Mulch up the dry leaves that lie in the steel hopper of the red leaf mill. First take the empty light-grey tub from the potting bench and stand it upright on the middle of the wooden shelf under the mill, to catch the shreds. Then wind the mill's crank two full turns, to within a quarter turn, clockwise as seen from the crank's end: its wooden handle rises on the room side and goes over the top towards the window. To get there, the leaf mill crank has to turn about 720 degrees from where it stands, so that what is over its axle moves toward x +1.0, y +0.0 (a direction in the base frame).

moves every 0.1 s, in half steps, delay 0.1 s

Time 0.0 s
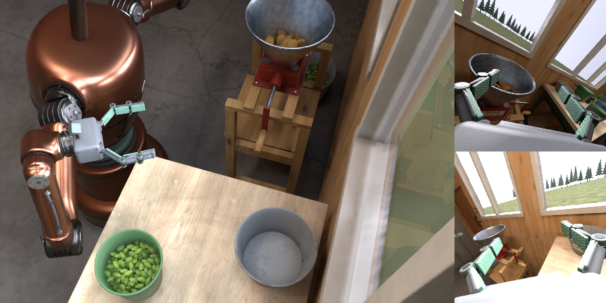C559 R447734404596507527527497404138e377812361 L499752570573507432435473429138e441829643

hold
Re480498498
Re450492493
Re424486491
Re412482492
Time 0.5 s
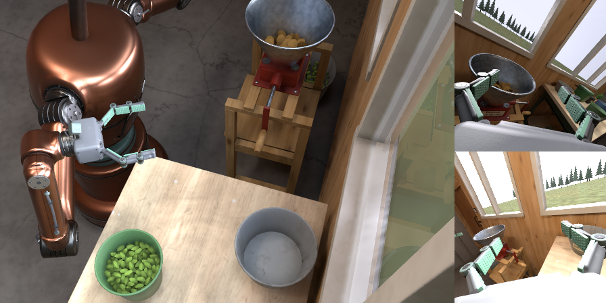C559 R447734404596507527527497404138e374811361 L500752570573507432435473429138e441829643

R498500501e410480495
Re411476499
Re412476501
Re417472503
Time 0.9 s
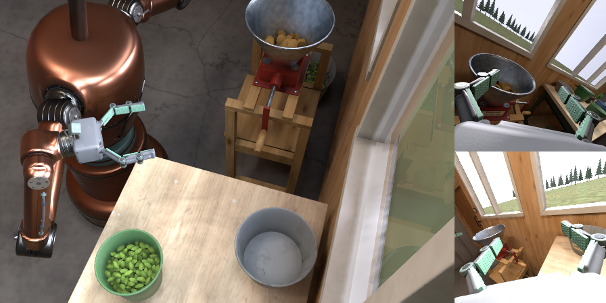C559 R447734404596507526527497404138e359808360 L500752570573507432435473429138e441829643

Re422470506
Re429468508
Re432468509
Re434468510
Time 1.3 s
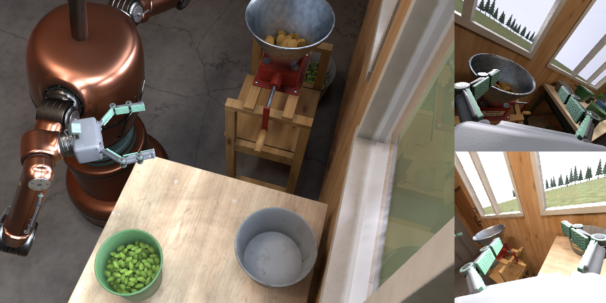C559 R447734404596507526527497404138e346803360 L500752570573507432435473429138e441829643

Re435466512
Re437464514
Re442464514
Re444464516
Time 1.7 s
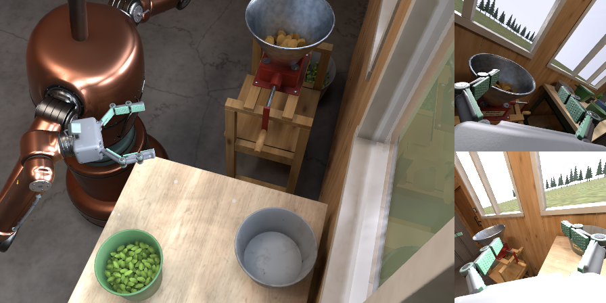C559 R447734404596507527527497404138e335797362 L500752570573507432435473429138e441829643

Re450462516
Re449464516
Re451464518
Re456460520
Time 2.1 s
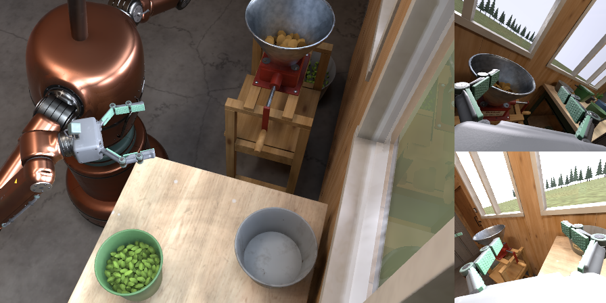C559 R447734404596507527527497404138e326790365 L500752570573507432435473429138e441829643

Re460462519
Re460464519
Re462462520
Re463458522
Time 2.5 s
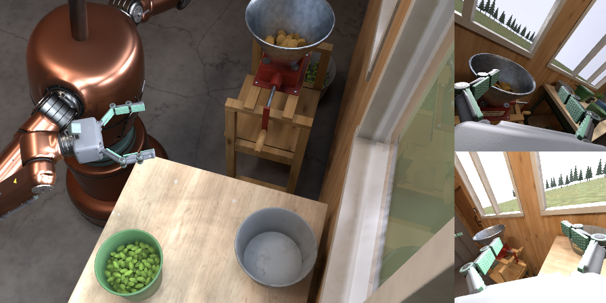C559 R447734404596507526527497404138e318784368 L500752570573507432435473429138e441829643

hold
R500500500e480482510
hold
hold
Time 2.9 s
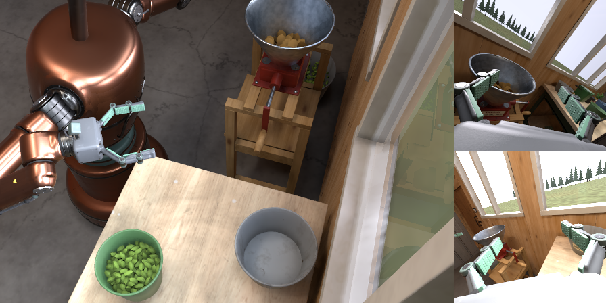C559 R447734404596507526527497404138e313779371 L500752570573507432435473429138e441829643

hold
hold
R515508508503494497460
R535518516506488492460
R559530527508482487460
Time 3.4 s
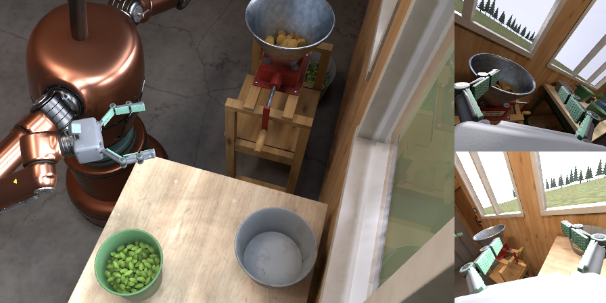C559 R447734404596507527527497404138e313779371 L500752570573507432435473429138e441829643

R574538535512480484460
R582544541515480483460
R587546544516484484460
R588546546517488486460
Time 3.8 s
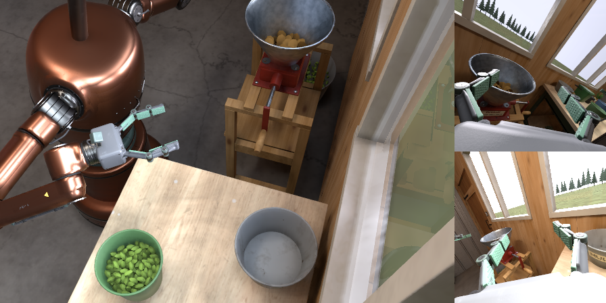C559 R458739409593497538538500407105e323783366 L500752570573507432435473428138e441829643

R587544544515492487468
R587544544513496489500
R589546543514500491500
R592548540513504496500
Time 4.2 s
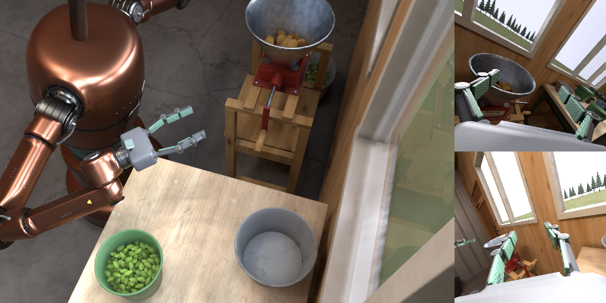C559 R474747416589486543544505410068e339790361 L500752570573507432435473428138e441828643

R594548539512508498500
R596546532509510501500
R594544525504514505500
R588542512501516508500
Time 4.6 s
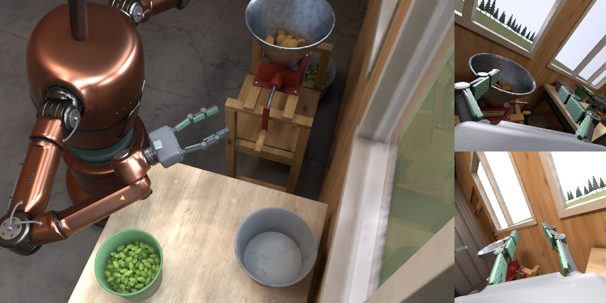C559 R490755423590482539541511410064e356792358 L500752570573507432436473428138e441828643

R580540500496520514500e569420499
R575536485491522519500e555418501
R570536469487526525500e548412506
R559532456484528530500e536412507
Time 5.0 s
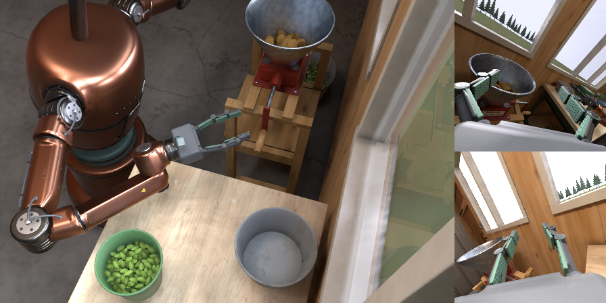C559 R503761425594486531533512406064e369782357 L500752570573507432436473428138e441829643

R548528445483528533500e525414511 Le501502497
R537524438482528535500
R529522432482528537500
R521520428483528539500
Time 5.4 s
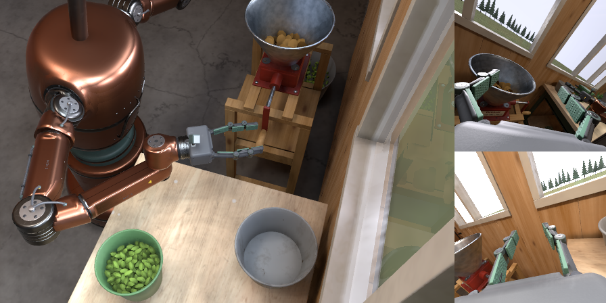C559 R513767418598504517517508402064e374768358 L500752570573507432435473428138e441829643

R514518426485528538500
R507516422485528538500
R502514422487528538500
R497514417487530538500
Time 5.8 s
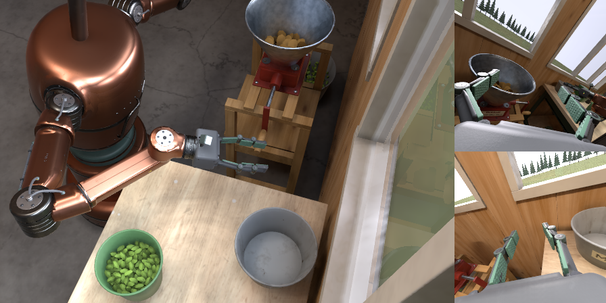C559 R517770405597525500500500400064e377760360 L500752570573507432435473428138e441829643

R492512416488530535500
R486514416488530535500
R483510419489528533500
R482508430492526528500
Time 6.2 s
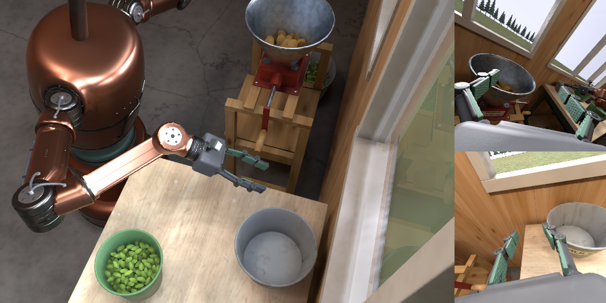C559 R516773390587546480483490402064e380755362 L500752570573507432435473428138e441829643

R485506446494520521500
R491504465
R495500483497506505500
hold
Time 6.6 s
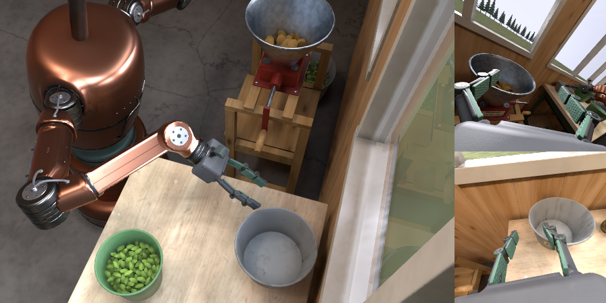C559 R514774380577556469474484405064e383753363 L500752570573507432435473428138e441829643

hold
hold
R500500500
R507506496
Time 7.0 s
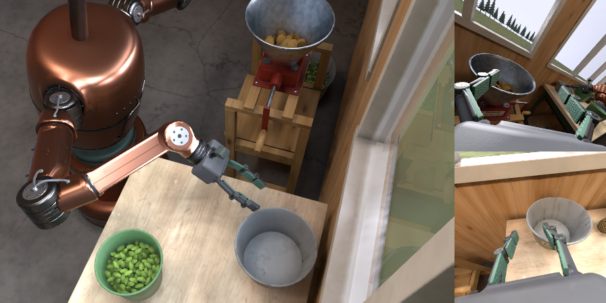C559 R513774379576557468472483405064e383753363 L500752570573507432435473429138e441829643

R518518492501500502500
R534534487501498502500
R548548480
R559556475e544518505
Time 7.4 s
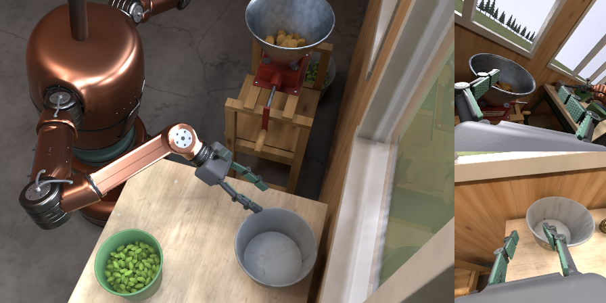C559 R516777378575557468473483405064e386754363 L500752570573507432435473429138e441829643

R566558471e548522506
R567554473e551520509
R565552473
R557544476
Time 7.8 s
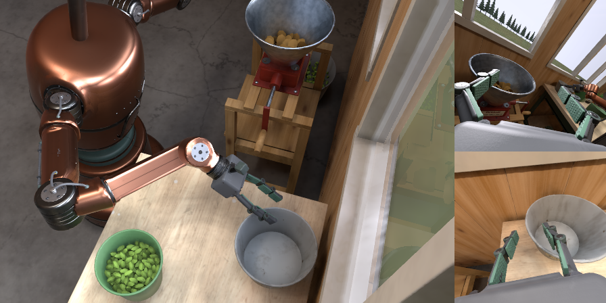C559 R525785374575558468473483405064e393758364 L500752570573507432435473428138e441829643

R546534479
R531524486
R517512493
hold
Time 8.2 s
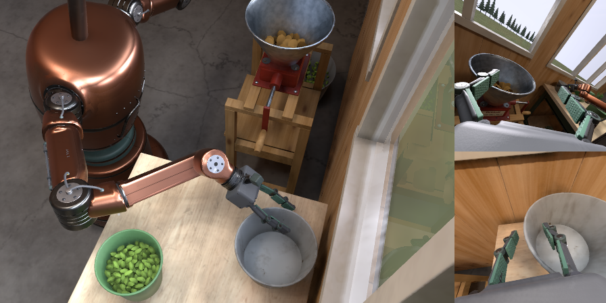C559 R535793370575558468473483405064e400761365 L500752570573507432435473428138e441829643

hold
hold
hold
R500500500500500500460
R500500500500500500460
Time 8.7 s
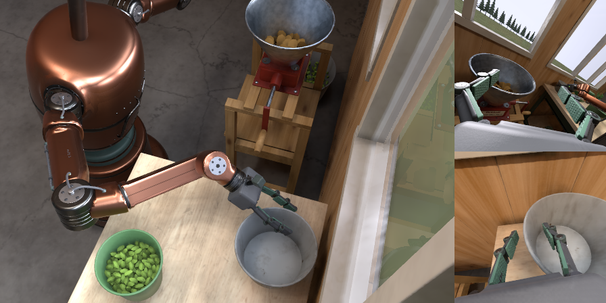C559 R536794369576557468473483405064e400761365 L500752570573507432435473429138e441829643

R500500500500500500460
R498500501500500500460
R498498501500500500460
R498498501500500500460
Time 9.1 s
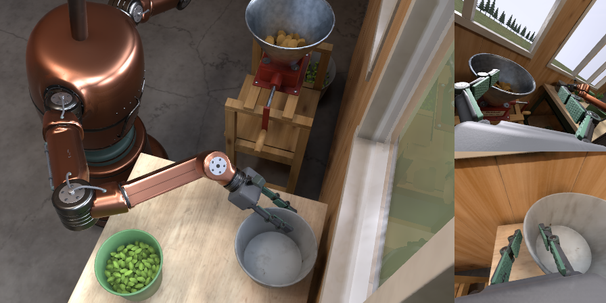C559 R536794369576557468473483405045e400761365 L500752570573507432435473429138e441829643

hold
hold
hold
hold
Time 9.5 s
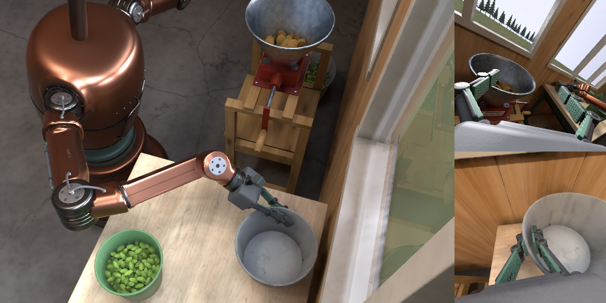C559 R536794369576557468473483405009e400761365 L500752570573507432435473429138e441829643

hold
hold
R501488502
R499470504
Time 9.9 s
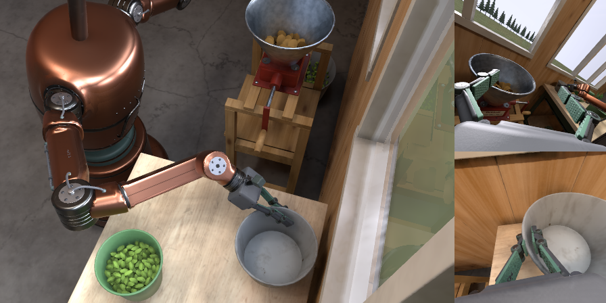C559 R536794369576557469473483405009e400761365 L500752570573507432435473429138e441829643

R499454511
R498450520
R498460520
hold
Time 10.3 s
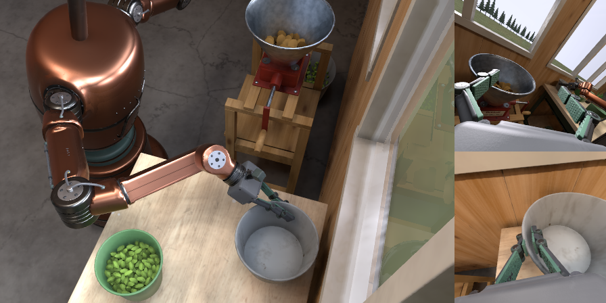C559 R536787371576557469473483405009e401759366 L500752570573507432435473428138e441829643

R500488506
hold
hold
hold
R490496522498494501500
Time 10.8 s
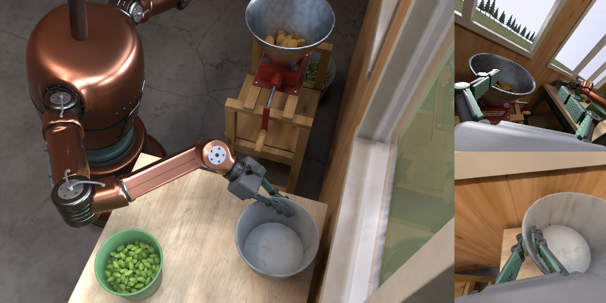C559 R536785372576557469473483405009e401758366 L500752570573507432435473429138e441829643

R479494546498486501500
R467490580499476503500
R457486602501470502500
R452486620501464504500
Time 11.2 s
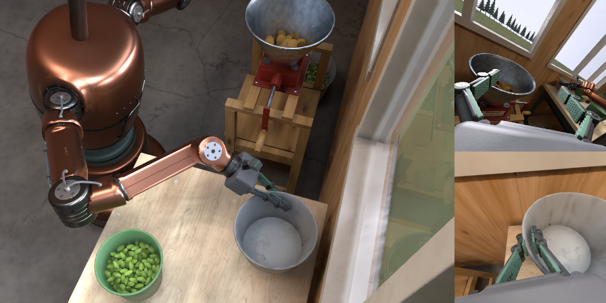C559 R533784379577557473480482404009e399758365 L500752570573507432435473429138e441829643

R451488629499462504500
R450486633500460506500e477478499
R451488637498460507500e485480500
R453490637498460507500e495478506
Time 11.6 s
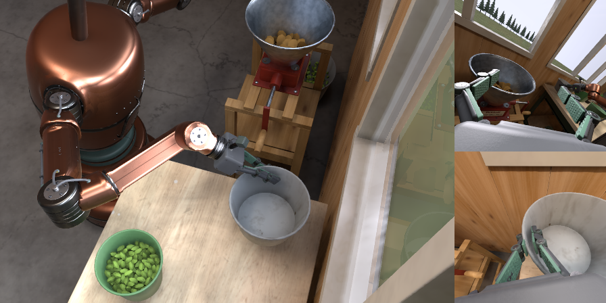C559 R526782399580559490500482402009e394756364 L500752570573507432435473429138e441829643

R453492637497460505500e502484506
R453494637500460506500e506484506
R453496637500460506500e513486508
R453498637500462506500e519488509
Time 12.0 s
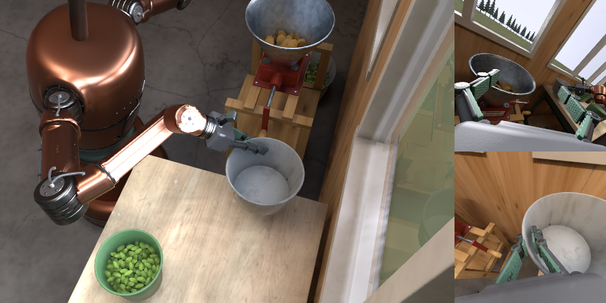C559 R519781419579561505520482404009e394753365 L500752570573507432435473429138e441829643

R452504635498462507500e525486511
R451508635500462506500e530488514
R448512634500462506500e535488516
R446516633500462506500
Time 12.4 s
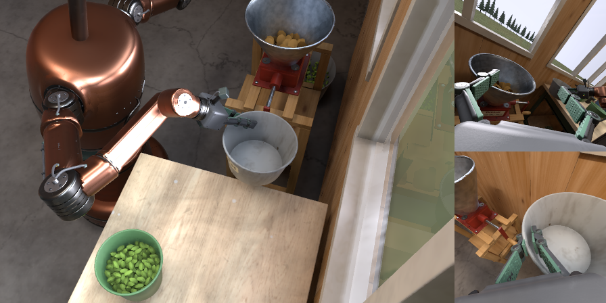C559 R510782445573564524544483412009e398750367 L500752570573507432435473428138e441829643

R445518631501464508500
R442524629501464508500
R444526629502464508500
R444530629502464508500
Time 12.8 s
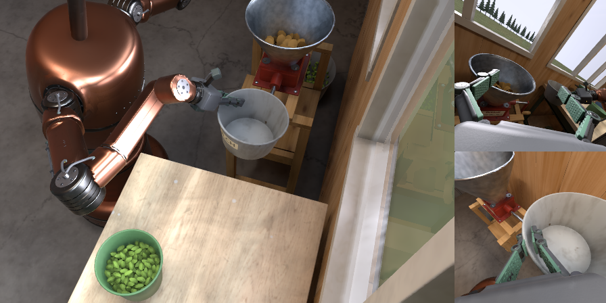C559 R501785467563567539562485423009e405749371 L500752570573507432435473428138e441829643

R444532627502466508500e564500536
R446536626501466508500e570500541
R446538626501466508500e576504547
R448540626502466506500e578510553
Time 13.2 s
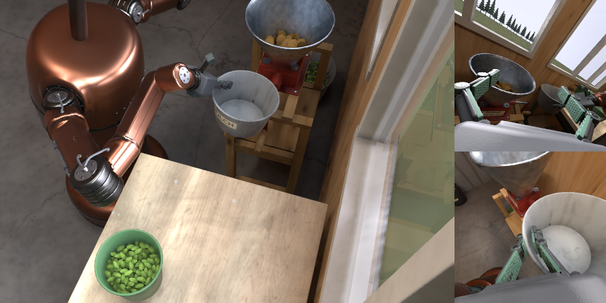C559 R492790489551569551577490437009e416749376 L500752570573507432435473428138e441829643

R449544625502468506500
R452546626502468506500
R456548625499470504500
R458548627499470503500
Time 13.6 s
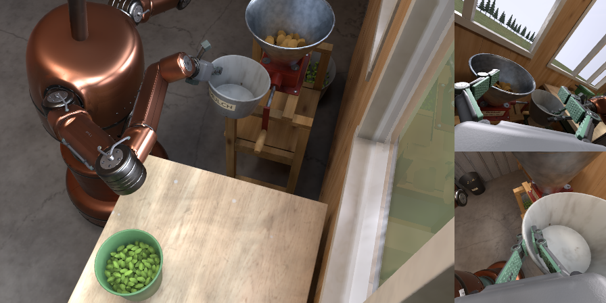C559 R485797508539571559587493451009e430752386 L500752570573507432435473428138e441829643

R462550625501470502500
R466552626501472502500
R468556625500474500500
R472558624501476497500
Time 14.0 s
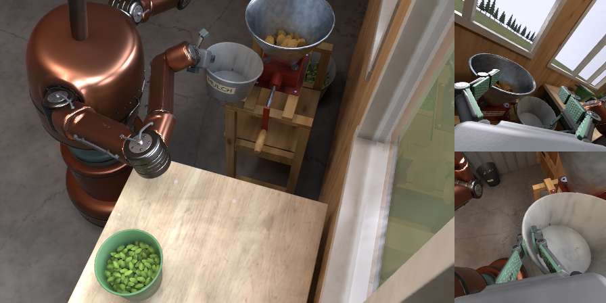C559 R477806532525572565595495469009e444757401 L500752570573507432435473428138e441829643

R476562623501478497500
R480566622501480497500
R483570619501484496500
R486576616501488496500
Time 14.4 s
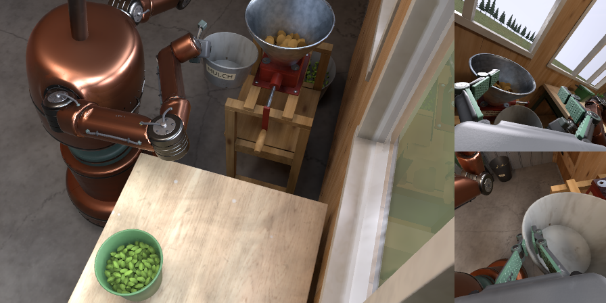C559 R473817553516572568598495482009e456764419 L500752570573507432435473428138e441829643

R489580612500494494500
R493588605500500494500
R495596598500506494500
R501604590502514493500
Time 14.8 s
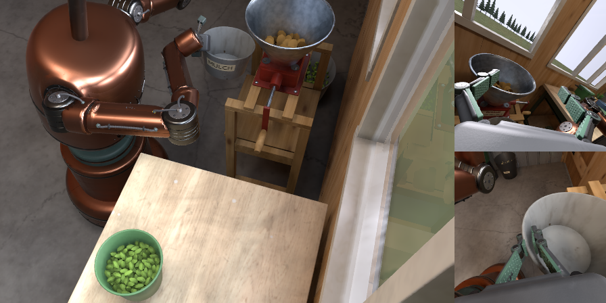C559 R471828570513572568599493488009e462775438 L500752570573507432435473428138e441829643

R508612579502522493500
R521620565501532491500
R532622549501538491500e474644571
R550618530503542491500
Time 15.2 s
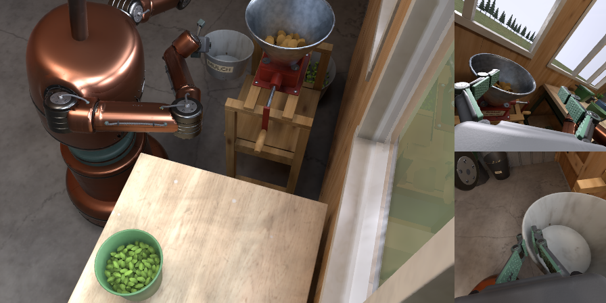C559 R472849587523571566597489478009e462793454 L500752570573507432435473428138e441829643

R566612510505546490500
R586602492505546490500
R600590477507544489500
R611578465507540489500
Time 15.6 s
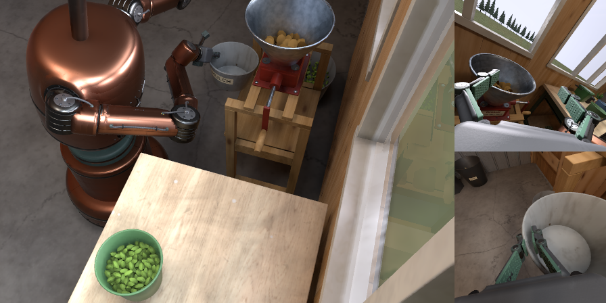C559 R482868591542568560588486455009e457814462 L500752570573507432435473428138e441829643

R616568457507538489500
R615558453507534489500
R613548452505532490500
R608538451505528490500e478538505
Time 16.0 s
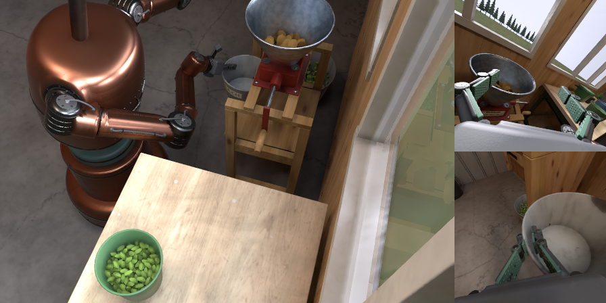C559 R498879586555564553577484439009e452825464 L500752570573507432435473428138e441829643

R603532453504524492500e481532506
R596526457504520492500e483524507
R592522458503518495500
R584520461503514495500
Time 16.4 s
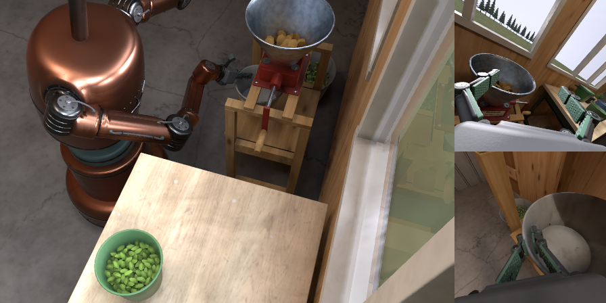C559 R517886579566560545566483427009e448831465 L500752570573507432435473428138e441829643

R576516463501512497500
R566514469501510497500
R555512476
R541516483499506498500
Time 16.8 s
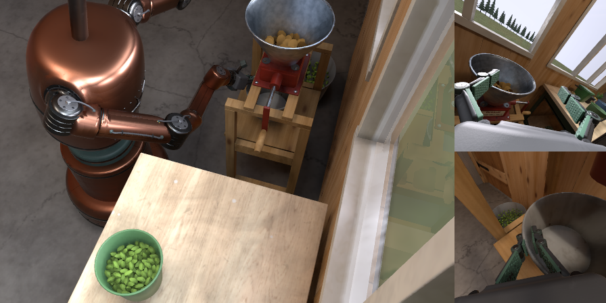C559 R530889573570558541560483422009e447831467 L500752570573507432435473428138e441829643

R529518487
R516520491
R507518496
hold
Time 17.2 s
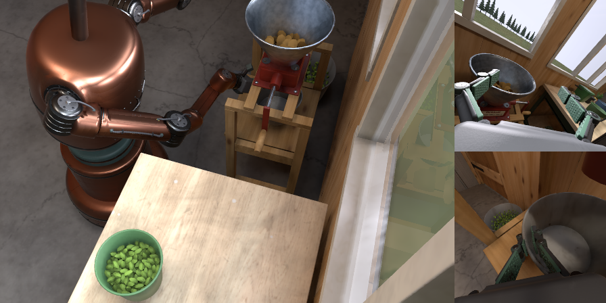C559 R536893571572558539558482420009e446832470 L500752570573507432435473428138e441829643

R499506498
hold
hold
R499504498500500500540
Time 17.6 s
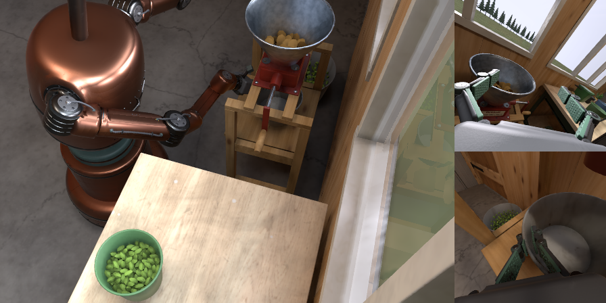C559 R536894571572557539558482420009e446833471 L500752570573507432435473429138e441829643

R499504498500500500540
R499504498501500502540
R500500500500500500539
hold
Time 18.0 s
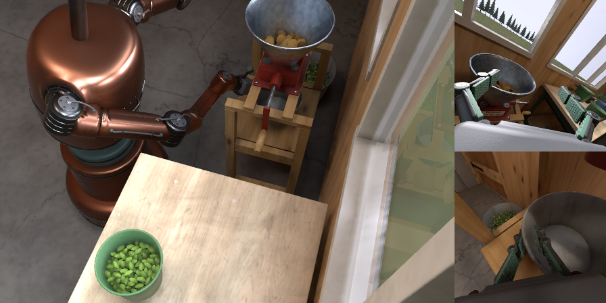C559 R536894571572557539558482420025e446833471 L500752570573507432435473429138e441829643

hold
hold
hold
hold
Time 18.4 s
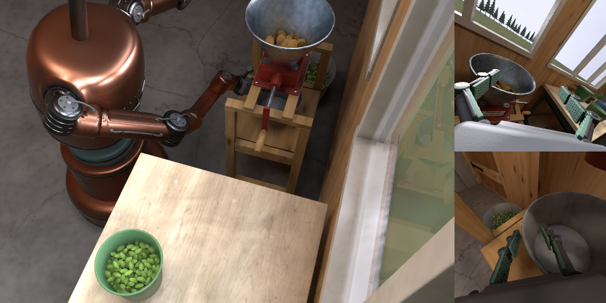C559 R537894571572557539558482420052e446833471 L500752570573507432435473429138e441829643

hold
R494488500501502497500
R483468499502504493500
R472446498502506487500
R463430497501508483500
R460422500500510481500
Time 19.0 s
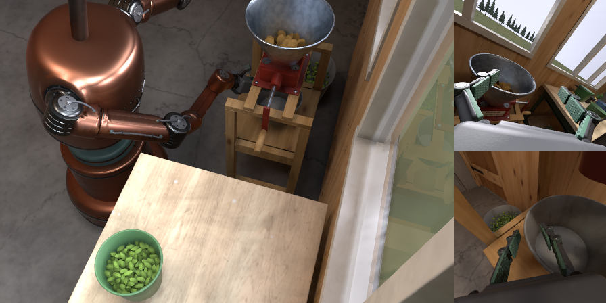C559 R535892570574556539556481420052e446833468 L500752570573507432435473429138e441829643

R460418498500510479500
R459428509500504479500
R460446525502494480500
R460466546505482482500
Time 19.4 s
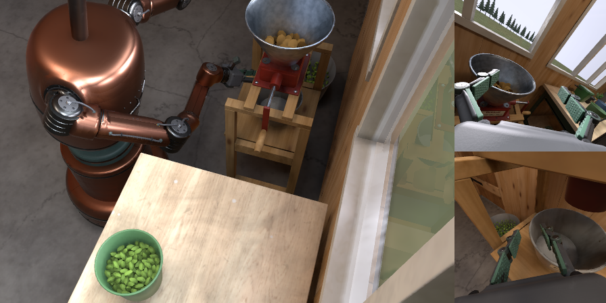C559 R528878571582546535550475417052e447833464 L500752570573507432435473429138e441829643

R460484565507470483500
R459496576508462485500
R458502580509456489500
R455504577506454494500
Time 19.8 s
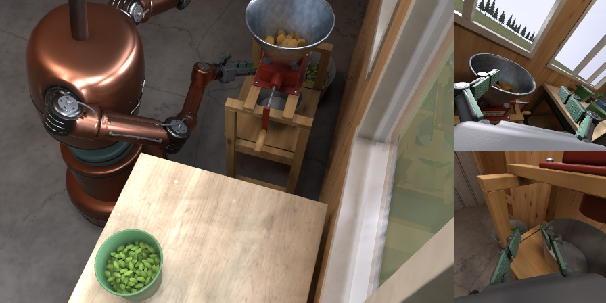C559 R522873578581538545556472422052e446834465 L500752570573507432435473429138e441829643

R451500572506452500500
R450494560504452505500
R450484541499456511500
R449470516493462517500
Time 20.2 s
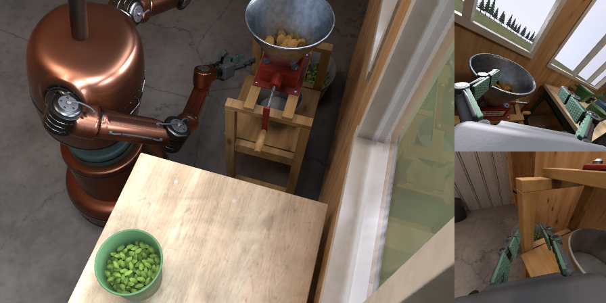C559 R513874593566533568575473440052e447833465 L500752570573507432435473429138e441829643

R445454492484470524500
R445442465478478530500
R446434442471488534500
R449432420467498536500
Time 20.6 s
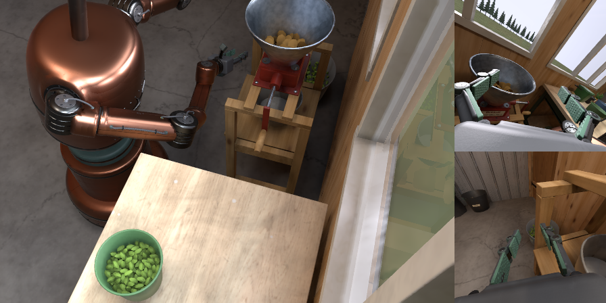C559 R506868594550542576587479455052e457814459 L500752570573507432435473429138e441829643

R453430406467508534500
R457432398467516534500
R461436397469522533500
R466440400472528532500
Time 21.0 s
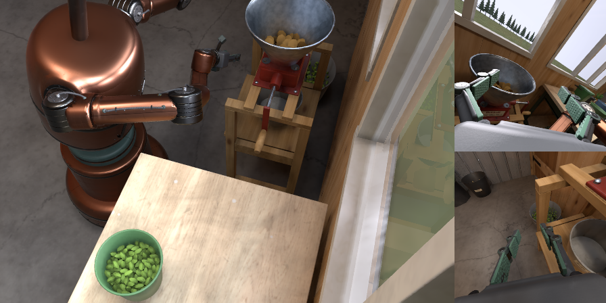C559 R496856579538564566590490458052e463774456 L500752570573507432435473429138e441829643

R469446401476534531500
R472452404481538527500e447352506
R475458407485540526500e448378502
R477464413489542525500e450398501
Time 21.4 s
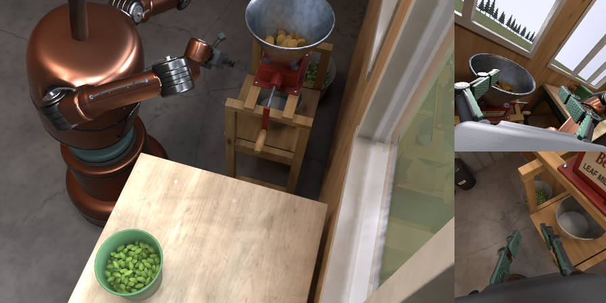C559 R491848565536577552584498446052e456744457 L500752570573507432435473429138e441829643

R480468416490544522500e452410501
R483472421492546521500e455422497
R484474423493546519500e462438491
R487478426495546518500e465446488
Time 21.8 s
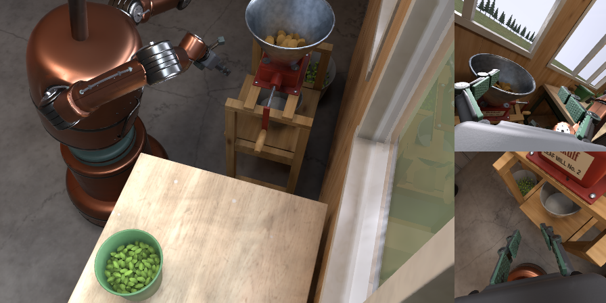C559 R488842551536585539569505428052e449729455 L500752570573507432435473429138e441829643

R488480428497546518500
R489482432499546517500
R492484433500546515500
R492488435502546514500
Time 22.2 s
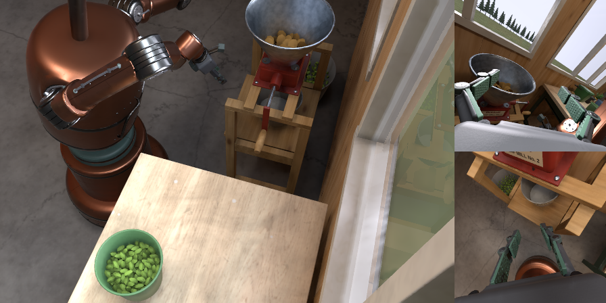C559 R486838539535589529547510412052e444722451 L500752570573507432435473429138e441829643

R495488437502548514500
R495490439504548513500
R498492440504548511500
R501494443506546511500e486486477
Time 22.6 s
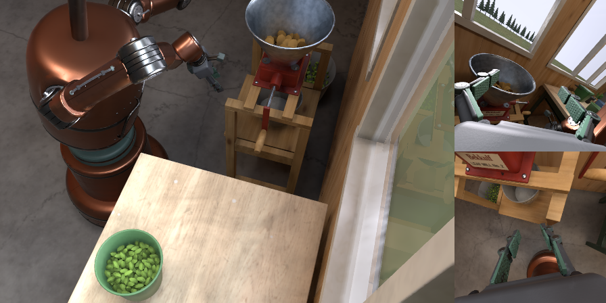C559 R484836528534592521520514403052e441718446 L500752570573507432435473429138e441829643

R501496443506546511500
R503496444507546510500
R504496446507546510500
R508498447507546508500
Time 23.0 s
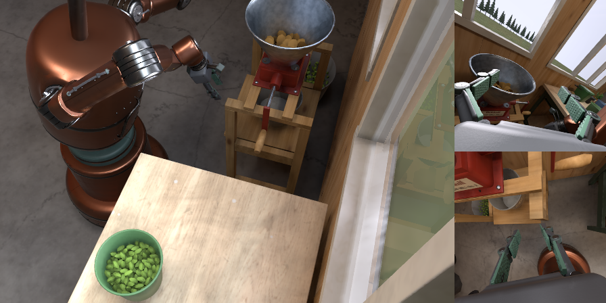C559 R485835517533593515489519402052e439717441 L500752570573507432435473429138e441829643

R508498447509546508500
R511502448509546508500e493500473
R513502450511546507500e493500471
R516504451511546507500e493502473
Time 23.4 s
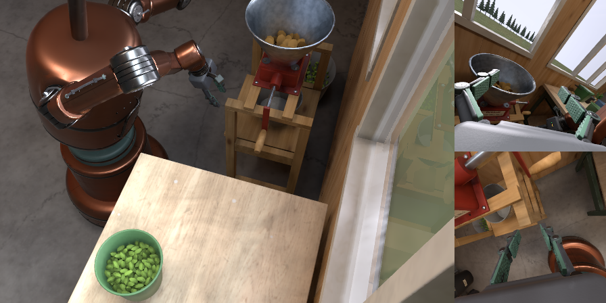C559 R486834508532594511463523410052e437716436 L500752570573507432435473429138e441829643

R518504452513546507500e495504470
R521506454513546507500
R523506453512546505500
R525508454514546504500
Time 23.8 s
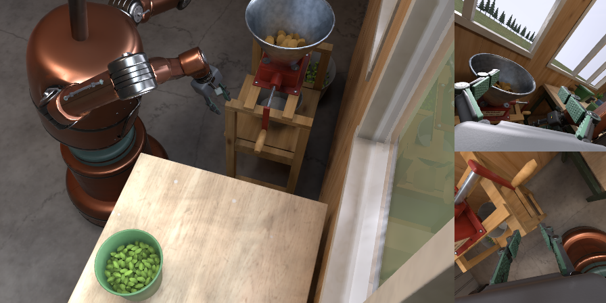C559 R489835500530595509439527425052e437717431 L500752570573507432435473429138e441829643

R528508456513546502500
R532510454515546501500
R532510456515546501500
R535512458517546501500e501516470
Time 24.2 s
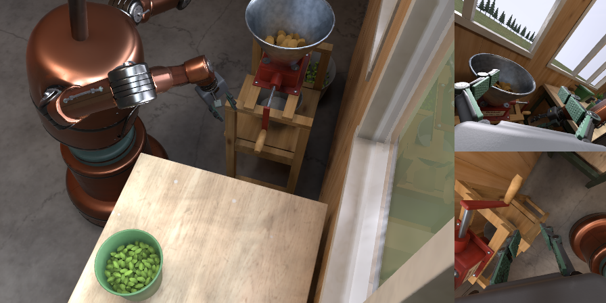C559 R494837492531595508421530447052e437720425 L500752570573507432435473429138e441829643

R535512458516546499500
R539514456516544499500
R539514456516544497500
R542514455518544496500
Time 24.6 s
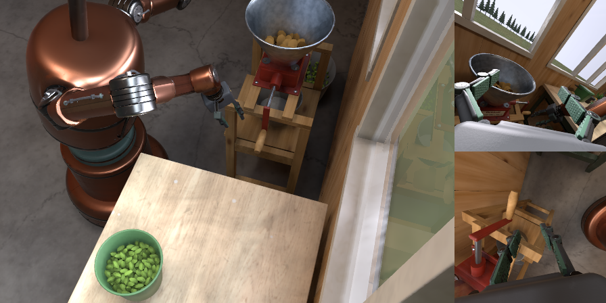C559 R499839486533594509411534469052e437723420 L500752570573507432435473429138e441829643

R543514457517544495500
R545514456519544494500
R547514456518544492500
R544514459517540493500
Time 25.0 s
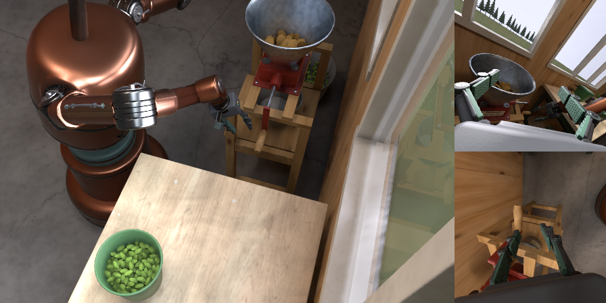C559 R506841479537593509407537496052e438728414 L500752570573507432435473429138e441829643

R540512462515536493500e504530472
R535516472513528494500
R531528484509518495500
R532550496
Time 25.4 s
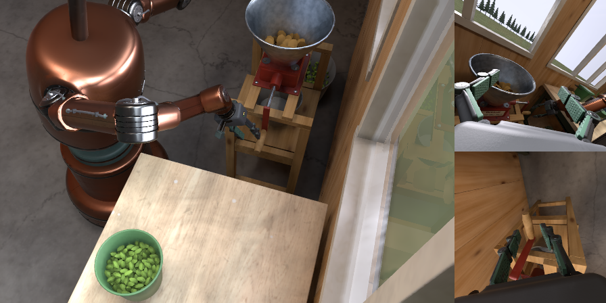C559 R513844472542590509411539521052e439734408 L500752570573507432435473429138e441829643

R541576504
R547596508e553582523
R552604511e552588525
R552604511e548590527
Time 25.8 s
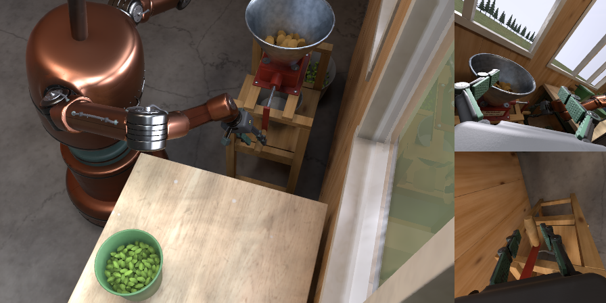C559 R521855471544589509413540528052e445744409 L500752570573507432435473428138e441829643

R547598510e543586528
R543590509499500498500
R540580506
R535570506
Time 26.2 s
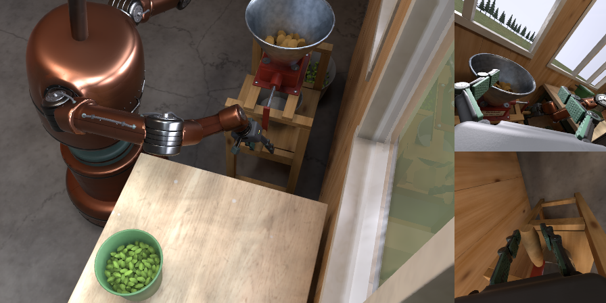C559 R529872473544590509413540528052e452758415 L500752570573507432435473428138e441829643

R529558505
R520542504
hold
hold
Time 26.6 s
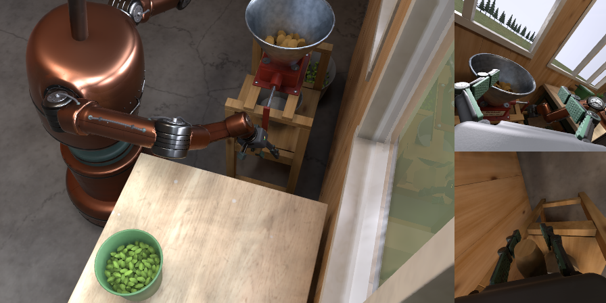C559 R534882474544589509413540528052e456768418 L500752570573507432435473428138e441829643

hold
hold
R500500500500500500460
R500500500500500500460
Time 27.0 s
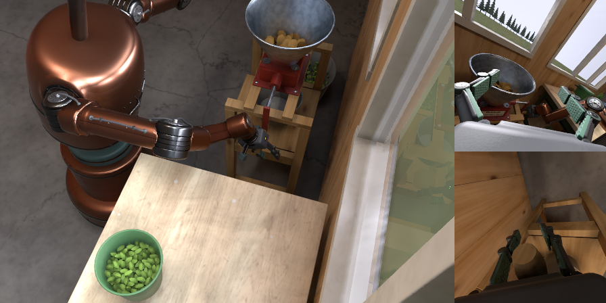C559 R535883474544589509413541528052e456769418 L500752570573507432435473429138e441829643

R500500500500500500460
R500500500500500500460
R498500501500500500460
hold
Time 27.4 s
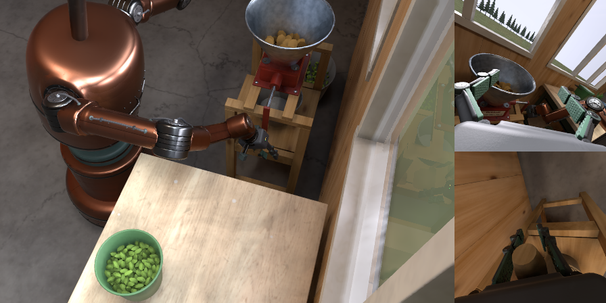C559 R535884474544589509413540528036e456769418 L500752570573507432435473429138e441829643

hold
R499498498
hold
hold
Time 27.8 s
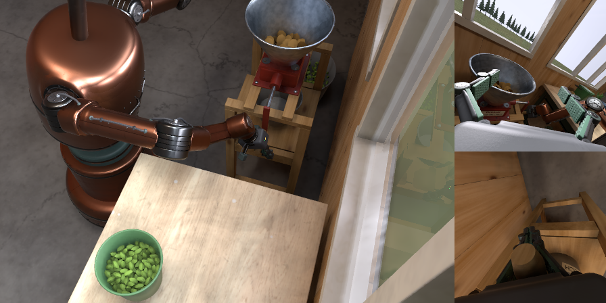C559 R535884474544589509413540528000e456769418 L500752570573507432435473429138e441829643

R490498503501500502500
R470500512501500504500
R443498520502500508500e496484495
R417490528503500510500e492474488
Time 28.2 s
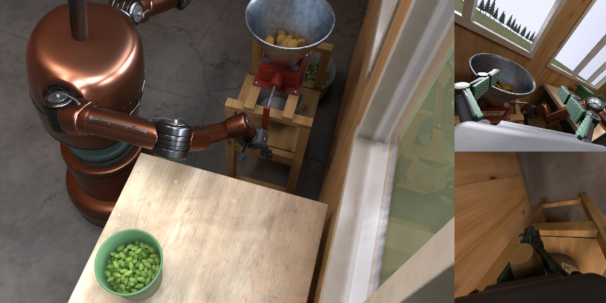C559 R534884475544590509413540528000e456769418 L500752570573507432435473429138e441829643

R398472535504500511500e485460480
R388450538505500509500e479448475
R392428536504498507500
R403410533
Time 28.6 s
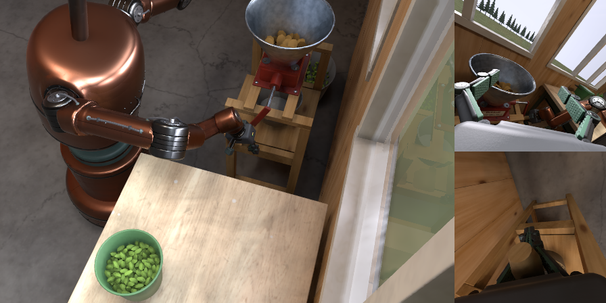C559 R519880480538592511411534529000e454763415 L500752570573507432435473429138e441829643

R419390530
R440374523501498496500
R466360517501500491500e452396488
R490352509500498487500
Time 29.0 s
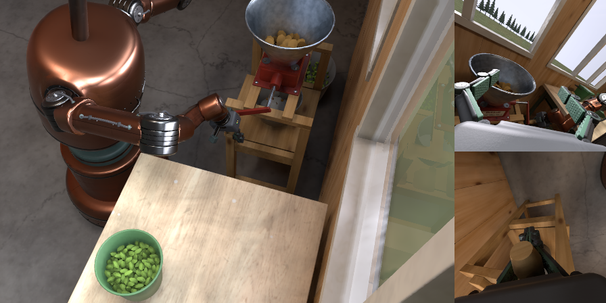C559 R506868484536593512409531529000e449751412 L500752570573507432435473429138e441829643

R516352499498500486500
R541354491497498484500
R564364484497500484500e453422504
R583376478497500484500e461434510
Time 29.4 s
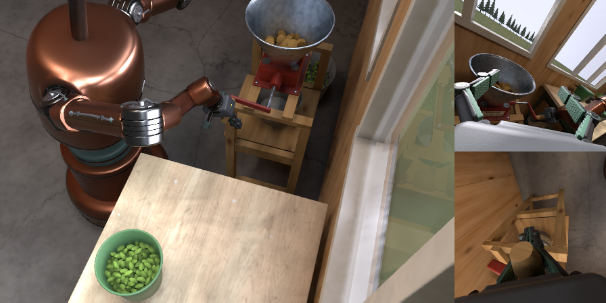C559 R503846485543590513412538528000e441736410 L500752570573507432435473429138e441829643

R600392470495500485500e473450515
R612406464495500485500e486468515
R621426459495500485500e499486515
R629442457495500485500e512502517
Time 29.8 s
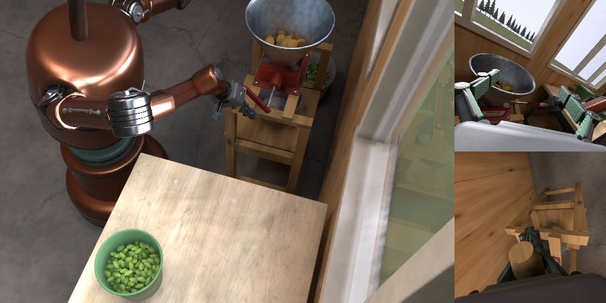C559 R518825481554584510417550526000e435727411 L499752570573507432435473429138e441829643

R633462456495500485500e523516520
R637480455496500487500e533532519
R635502455496502487500e543546522
R632526454496502489500e550560524
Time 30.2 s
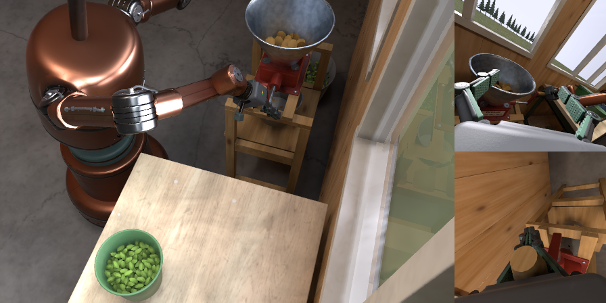C559 R539818475562578508423559524000e439729413 L499752570573507432435473428138e441829643

R623552457497502490500e552570525
R613576460e557584528
R596600465e557596526
R577618471501502497500e551602522
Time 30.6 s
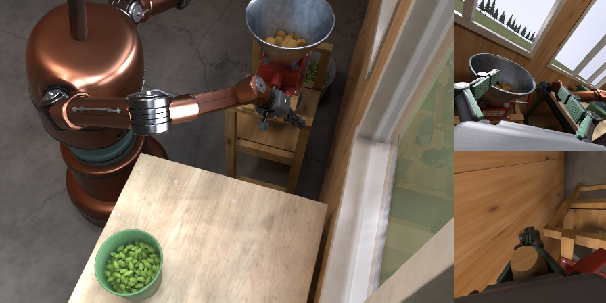C559 R559823468566575505426563522000e447739418 L499752570573507432435473428138e441829643

R554634479502502499500
R529642487503504501500
R505646496502504506500
R482644504502502508500e522588503
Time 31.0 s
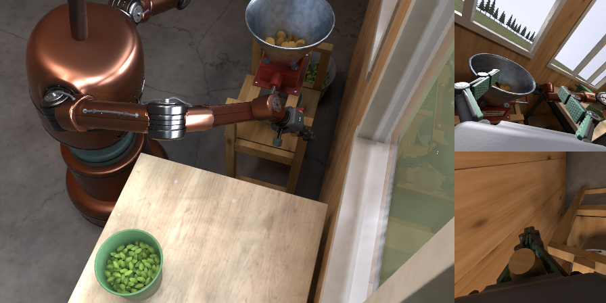C559 R569839464564577505425562523000e455754423 L499752570573507432435473428138e441829643

R460636513501502510500
R439630519502502512500
R418618526502502512500
R403602533504502511500
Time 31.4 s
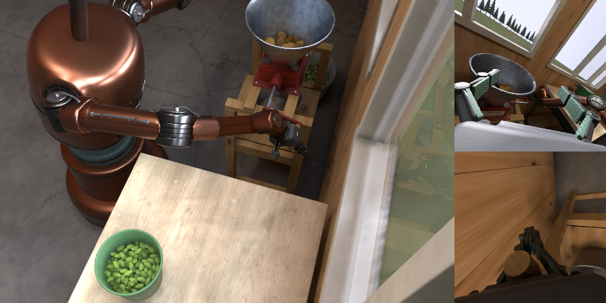C559 R567862464558581505420555525000e458766425 L500752570573507432435473428138e441829643

R388582538504500511500e494530466
R377562543504500511500e490516463
R371546543502500512500e489506466
R367530544504500511500e485496461
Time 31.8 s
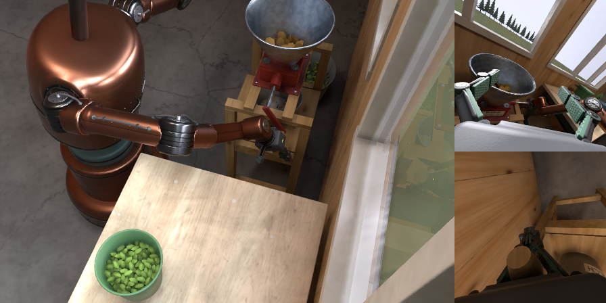C559 R549880470548588508415544527000e458770422 L500752570573507432435473429138e441829643

R365508545504500511500
R363484545504500511500
R367462544503498510500
R377444541505498509500
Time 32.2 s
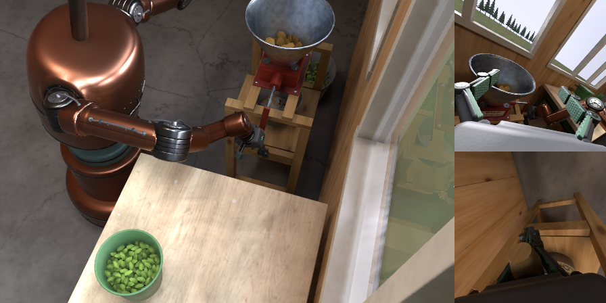C559 R531884476541591509412537529000e455768416 L500752570573507432435473429138e441829643

R389420539e473430473
R404402535
R423382529501498497500
R446366521500498494500
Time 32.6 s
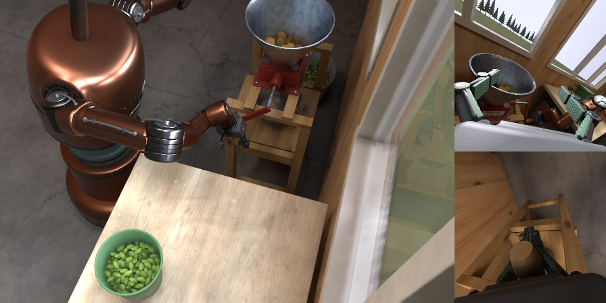C559 R512875482536592512410532529000e451758411 L500752570573507432435473429138e441829643

R473356513501498491500
R499352504498498488500e450394493
R524354497498500486500e450398501
R549358489497500484500
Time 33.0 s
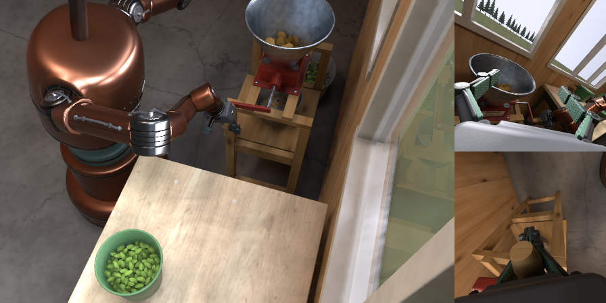C559 R503853485540591513411535528000e444744408 L500752570573507432435473429138e441829643

R570368482498500486500
R588380474497500484500
R603398467495500485500e479458513
R614414464495500485500e490474514
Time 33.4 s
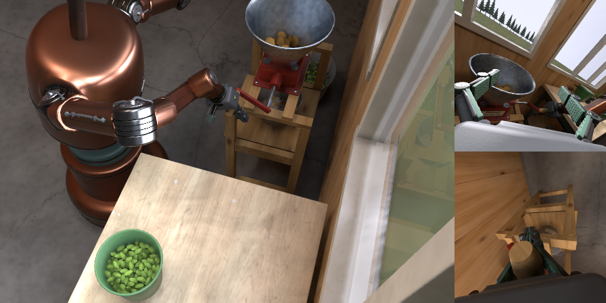C559 R509834484549586512415545527000e437732408 L499752570573507432435473429138e441829643

R622432461496500487500e502486520
R629448457496500487500
R633468456496500487500
R634488453496500487500
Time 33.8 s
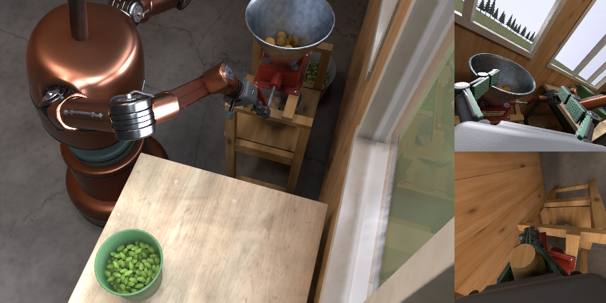C559 R527820479558581509420554525000e437730410 L500752570573507432435473428138e441829643

R634512453496500487500e543548524
R628534455496502489500e548560527
R621560458498502492500e554570531
R607584462498502494500e551582530
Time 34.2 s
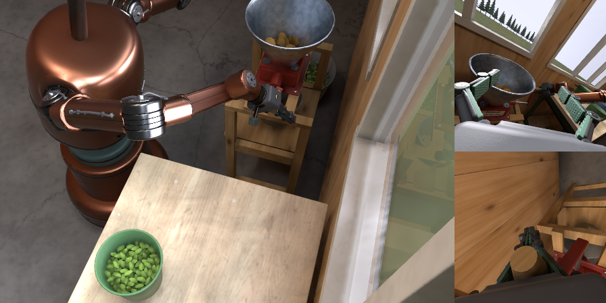C559 R551819471565576506425562523000e443737414 L499752570573507432435473428138e441829643

R590606467499502498500
R569624474
R545636482503502501500
R520646490501502504500e533602513
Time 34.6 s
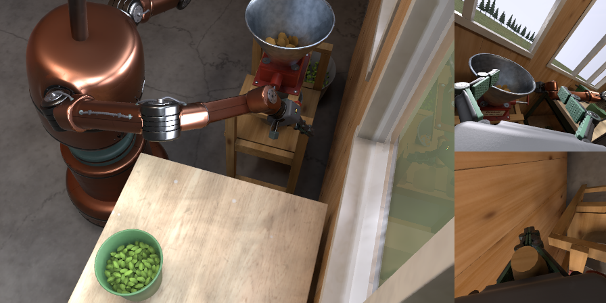C559 R567833465565576505425563522000e452749420 L499752570573507432435473428138e441829643

R496648499502502506500e526592511
R475642506502504508500
R452638515504504511500
R431630522502502514500
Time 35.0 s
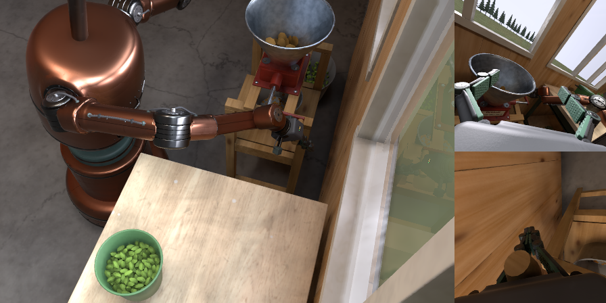C559 R569855464561579505422558524000e457763423 L500752570573507432435473428138e441829643

R413614530502500512500
R398598535502500512500e497538476
R384578539502500512500
R373556542504500511500
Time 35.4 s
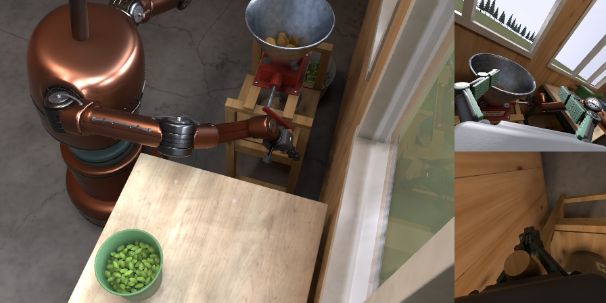C559 R559873467552585507417549526000e458772422 L500752570573507432435473429138e441829643

R378540539504500511500
R397524533503500510500
R428514523
R459504515
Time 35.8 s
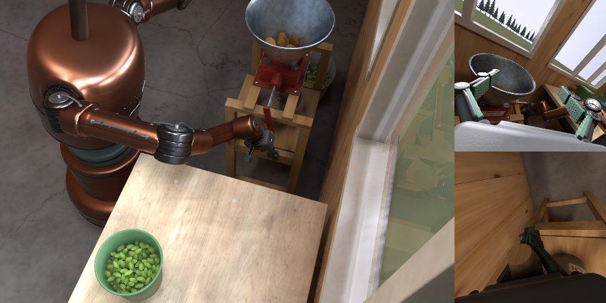C559 R539884473544589509413540528000e456773417 L500752570573507432435473429138e441829643

hold
hold
hold
hold
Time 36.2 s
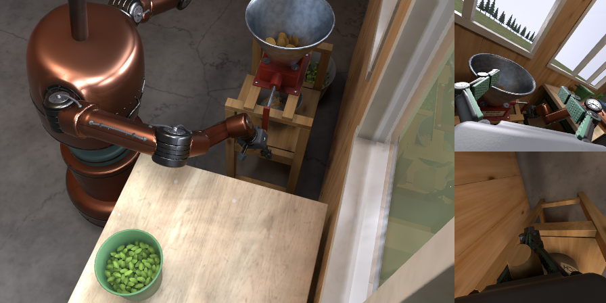C559 R534884475543590509412539528000e455773415 L500752570573507432435473429138e441829643

hold
R496500501
Re502494506
hold
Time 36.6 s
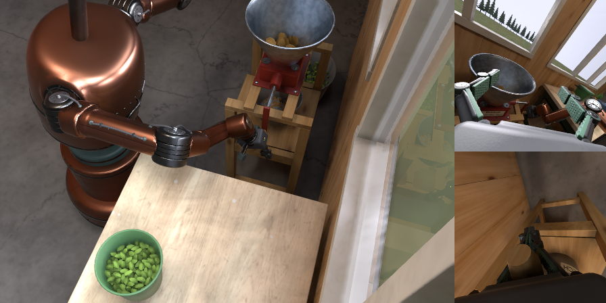C559 R534884475543590509412539528000e455773415 L500752570573507432435473429138e441829643

hold
hold
hold
R496500501500500500540
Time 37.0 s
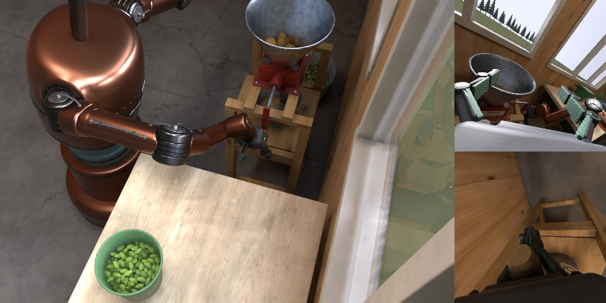C559 R534884475543590509412539528000e456772416 L500752570573507432435473428138e441829643

R496500501500500500540
R498500501500500500540
R499500498499500498540
R500500500500500500538
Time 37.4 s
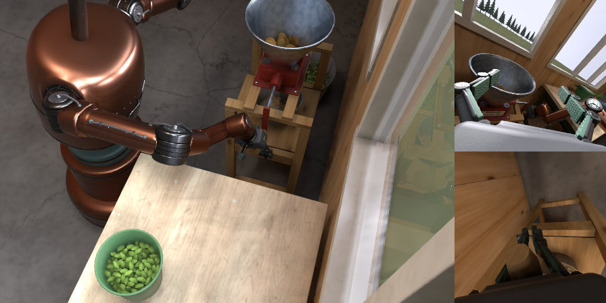C559 R533884475543590509412539528014e456772416 L500752570573507432435473429138e441829643

R500498500
R500498500500500500500
hold
hold
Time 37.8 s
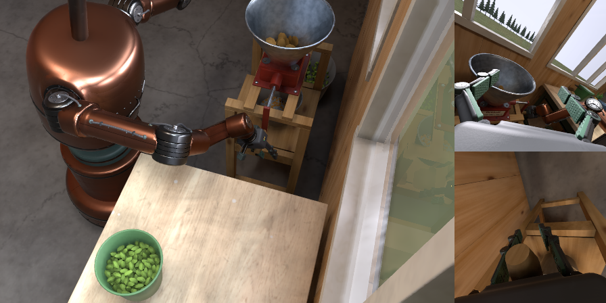C559 R533884475543590509412539528045e456772416 L500752570573507432435473429138e441829643

hold
R499498498
R491482499
R482462495
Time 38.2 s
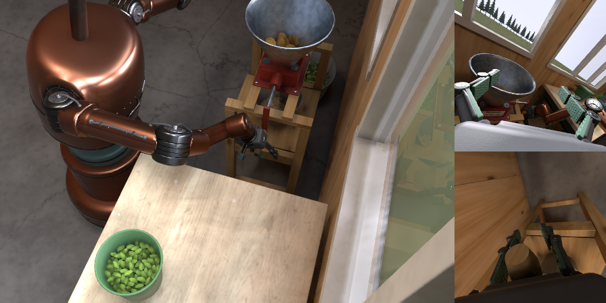C559 R533884475543590509412539528052e456772416 L500752570573507432435473429138e441829643

R468430493
R455408491
R446388490
R442382489e456400468
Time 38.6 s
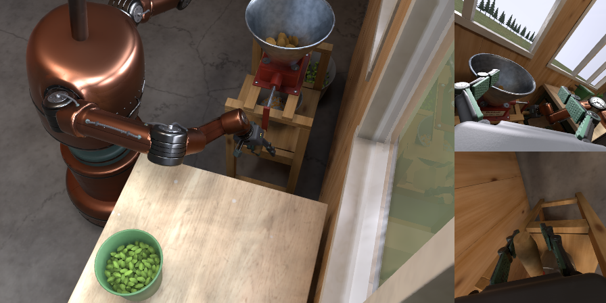C559 R529875474544590509413540528052e453765411 L500752570573507432435473429138e441829643

R442382489e452396473
R444388488e450402476
R453408490
R464430493
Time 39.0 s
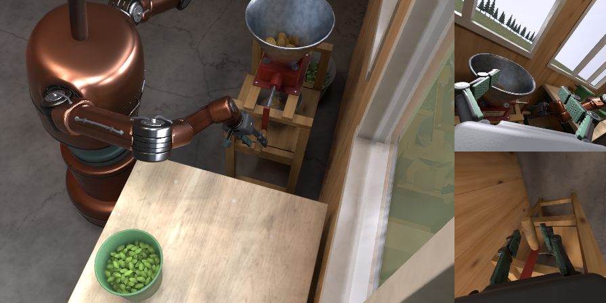C559 R521858473544589509413540528052e445748406 L500752570573507432435473429138e441829643

R478458497
hold
hold
R499498498
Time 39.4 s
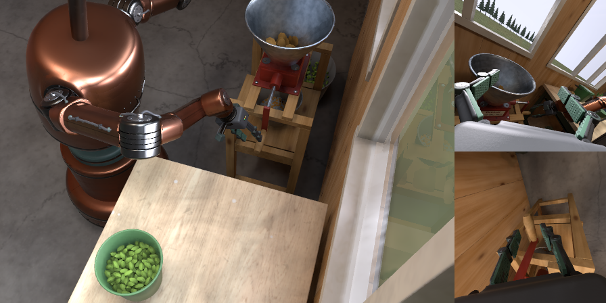C559 R515846471544590509413540528052e440741403 L500752570573507432435473429138e441829643

hold
hold
hold
hold
hold
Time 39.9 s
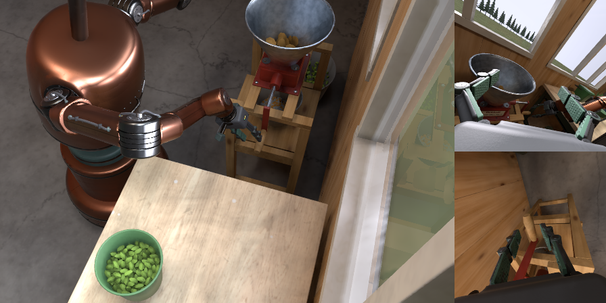C559 R515846471543590509412539528052e440741403 L500752570573507432435473429138e441829643

hold
hold
hold
hold
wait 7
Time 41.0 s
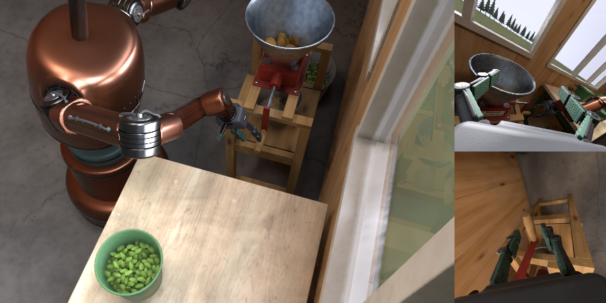C559 R515846471543590509412539528052e440741403 L500752570573507432435473429138e441829643

done
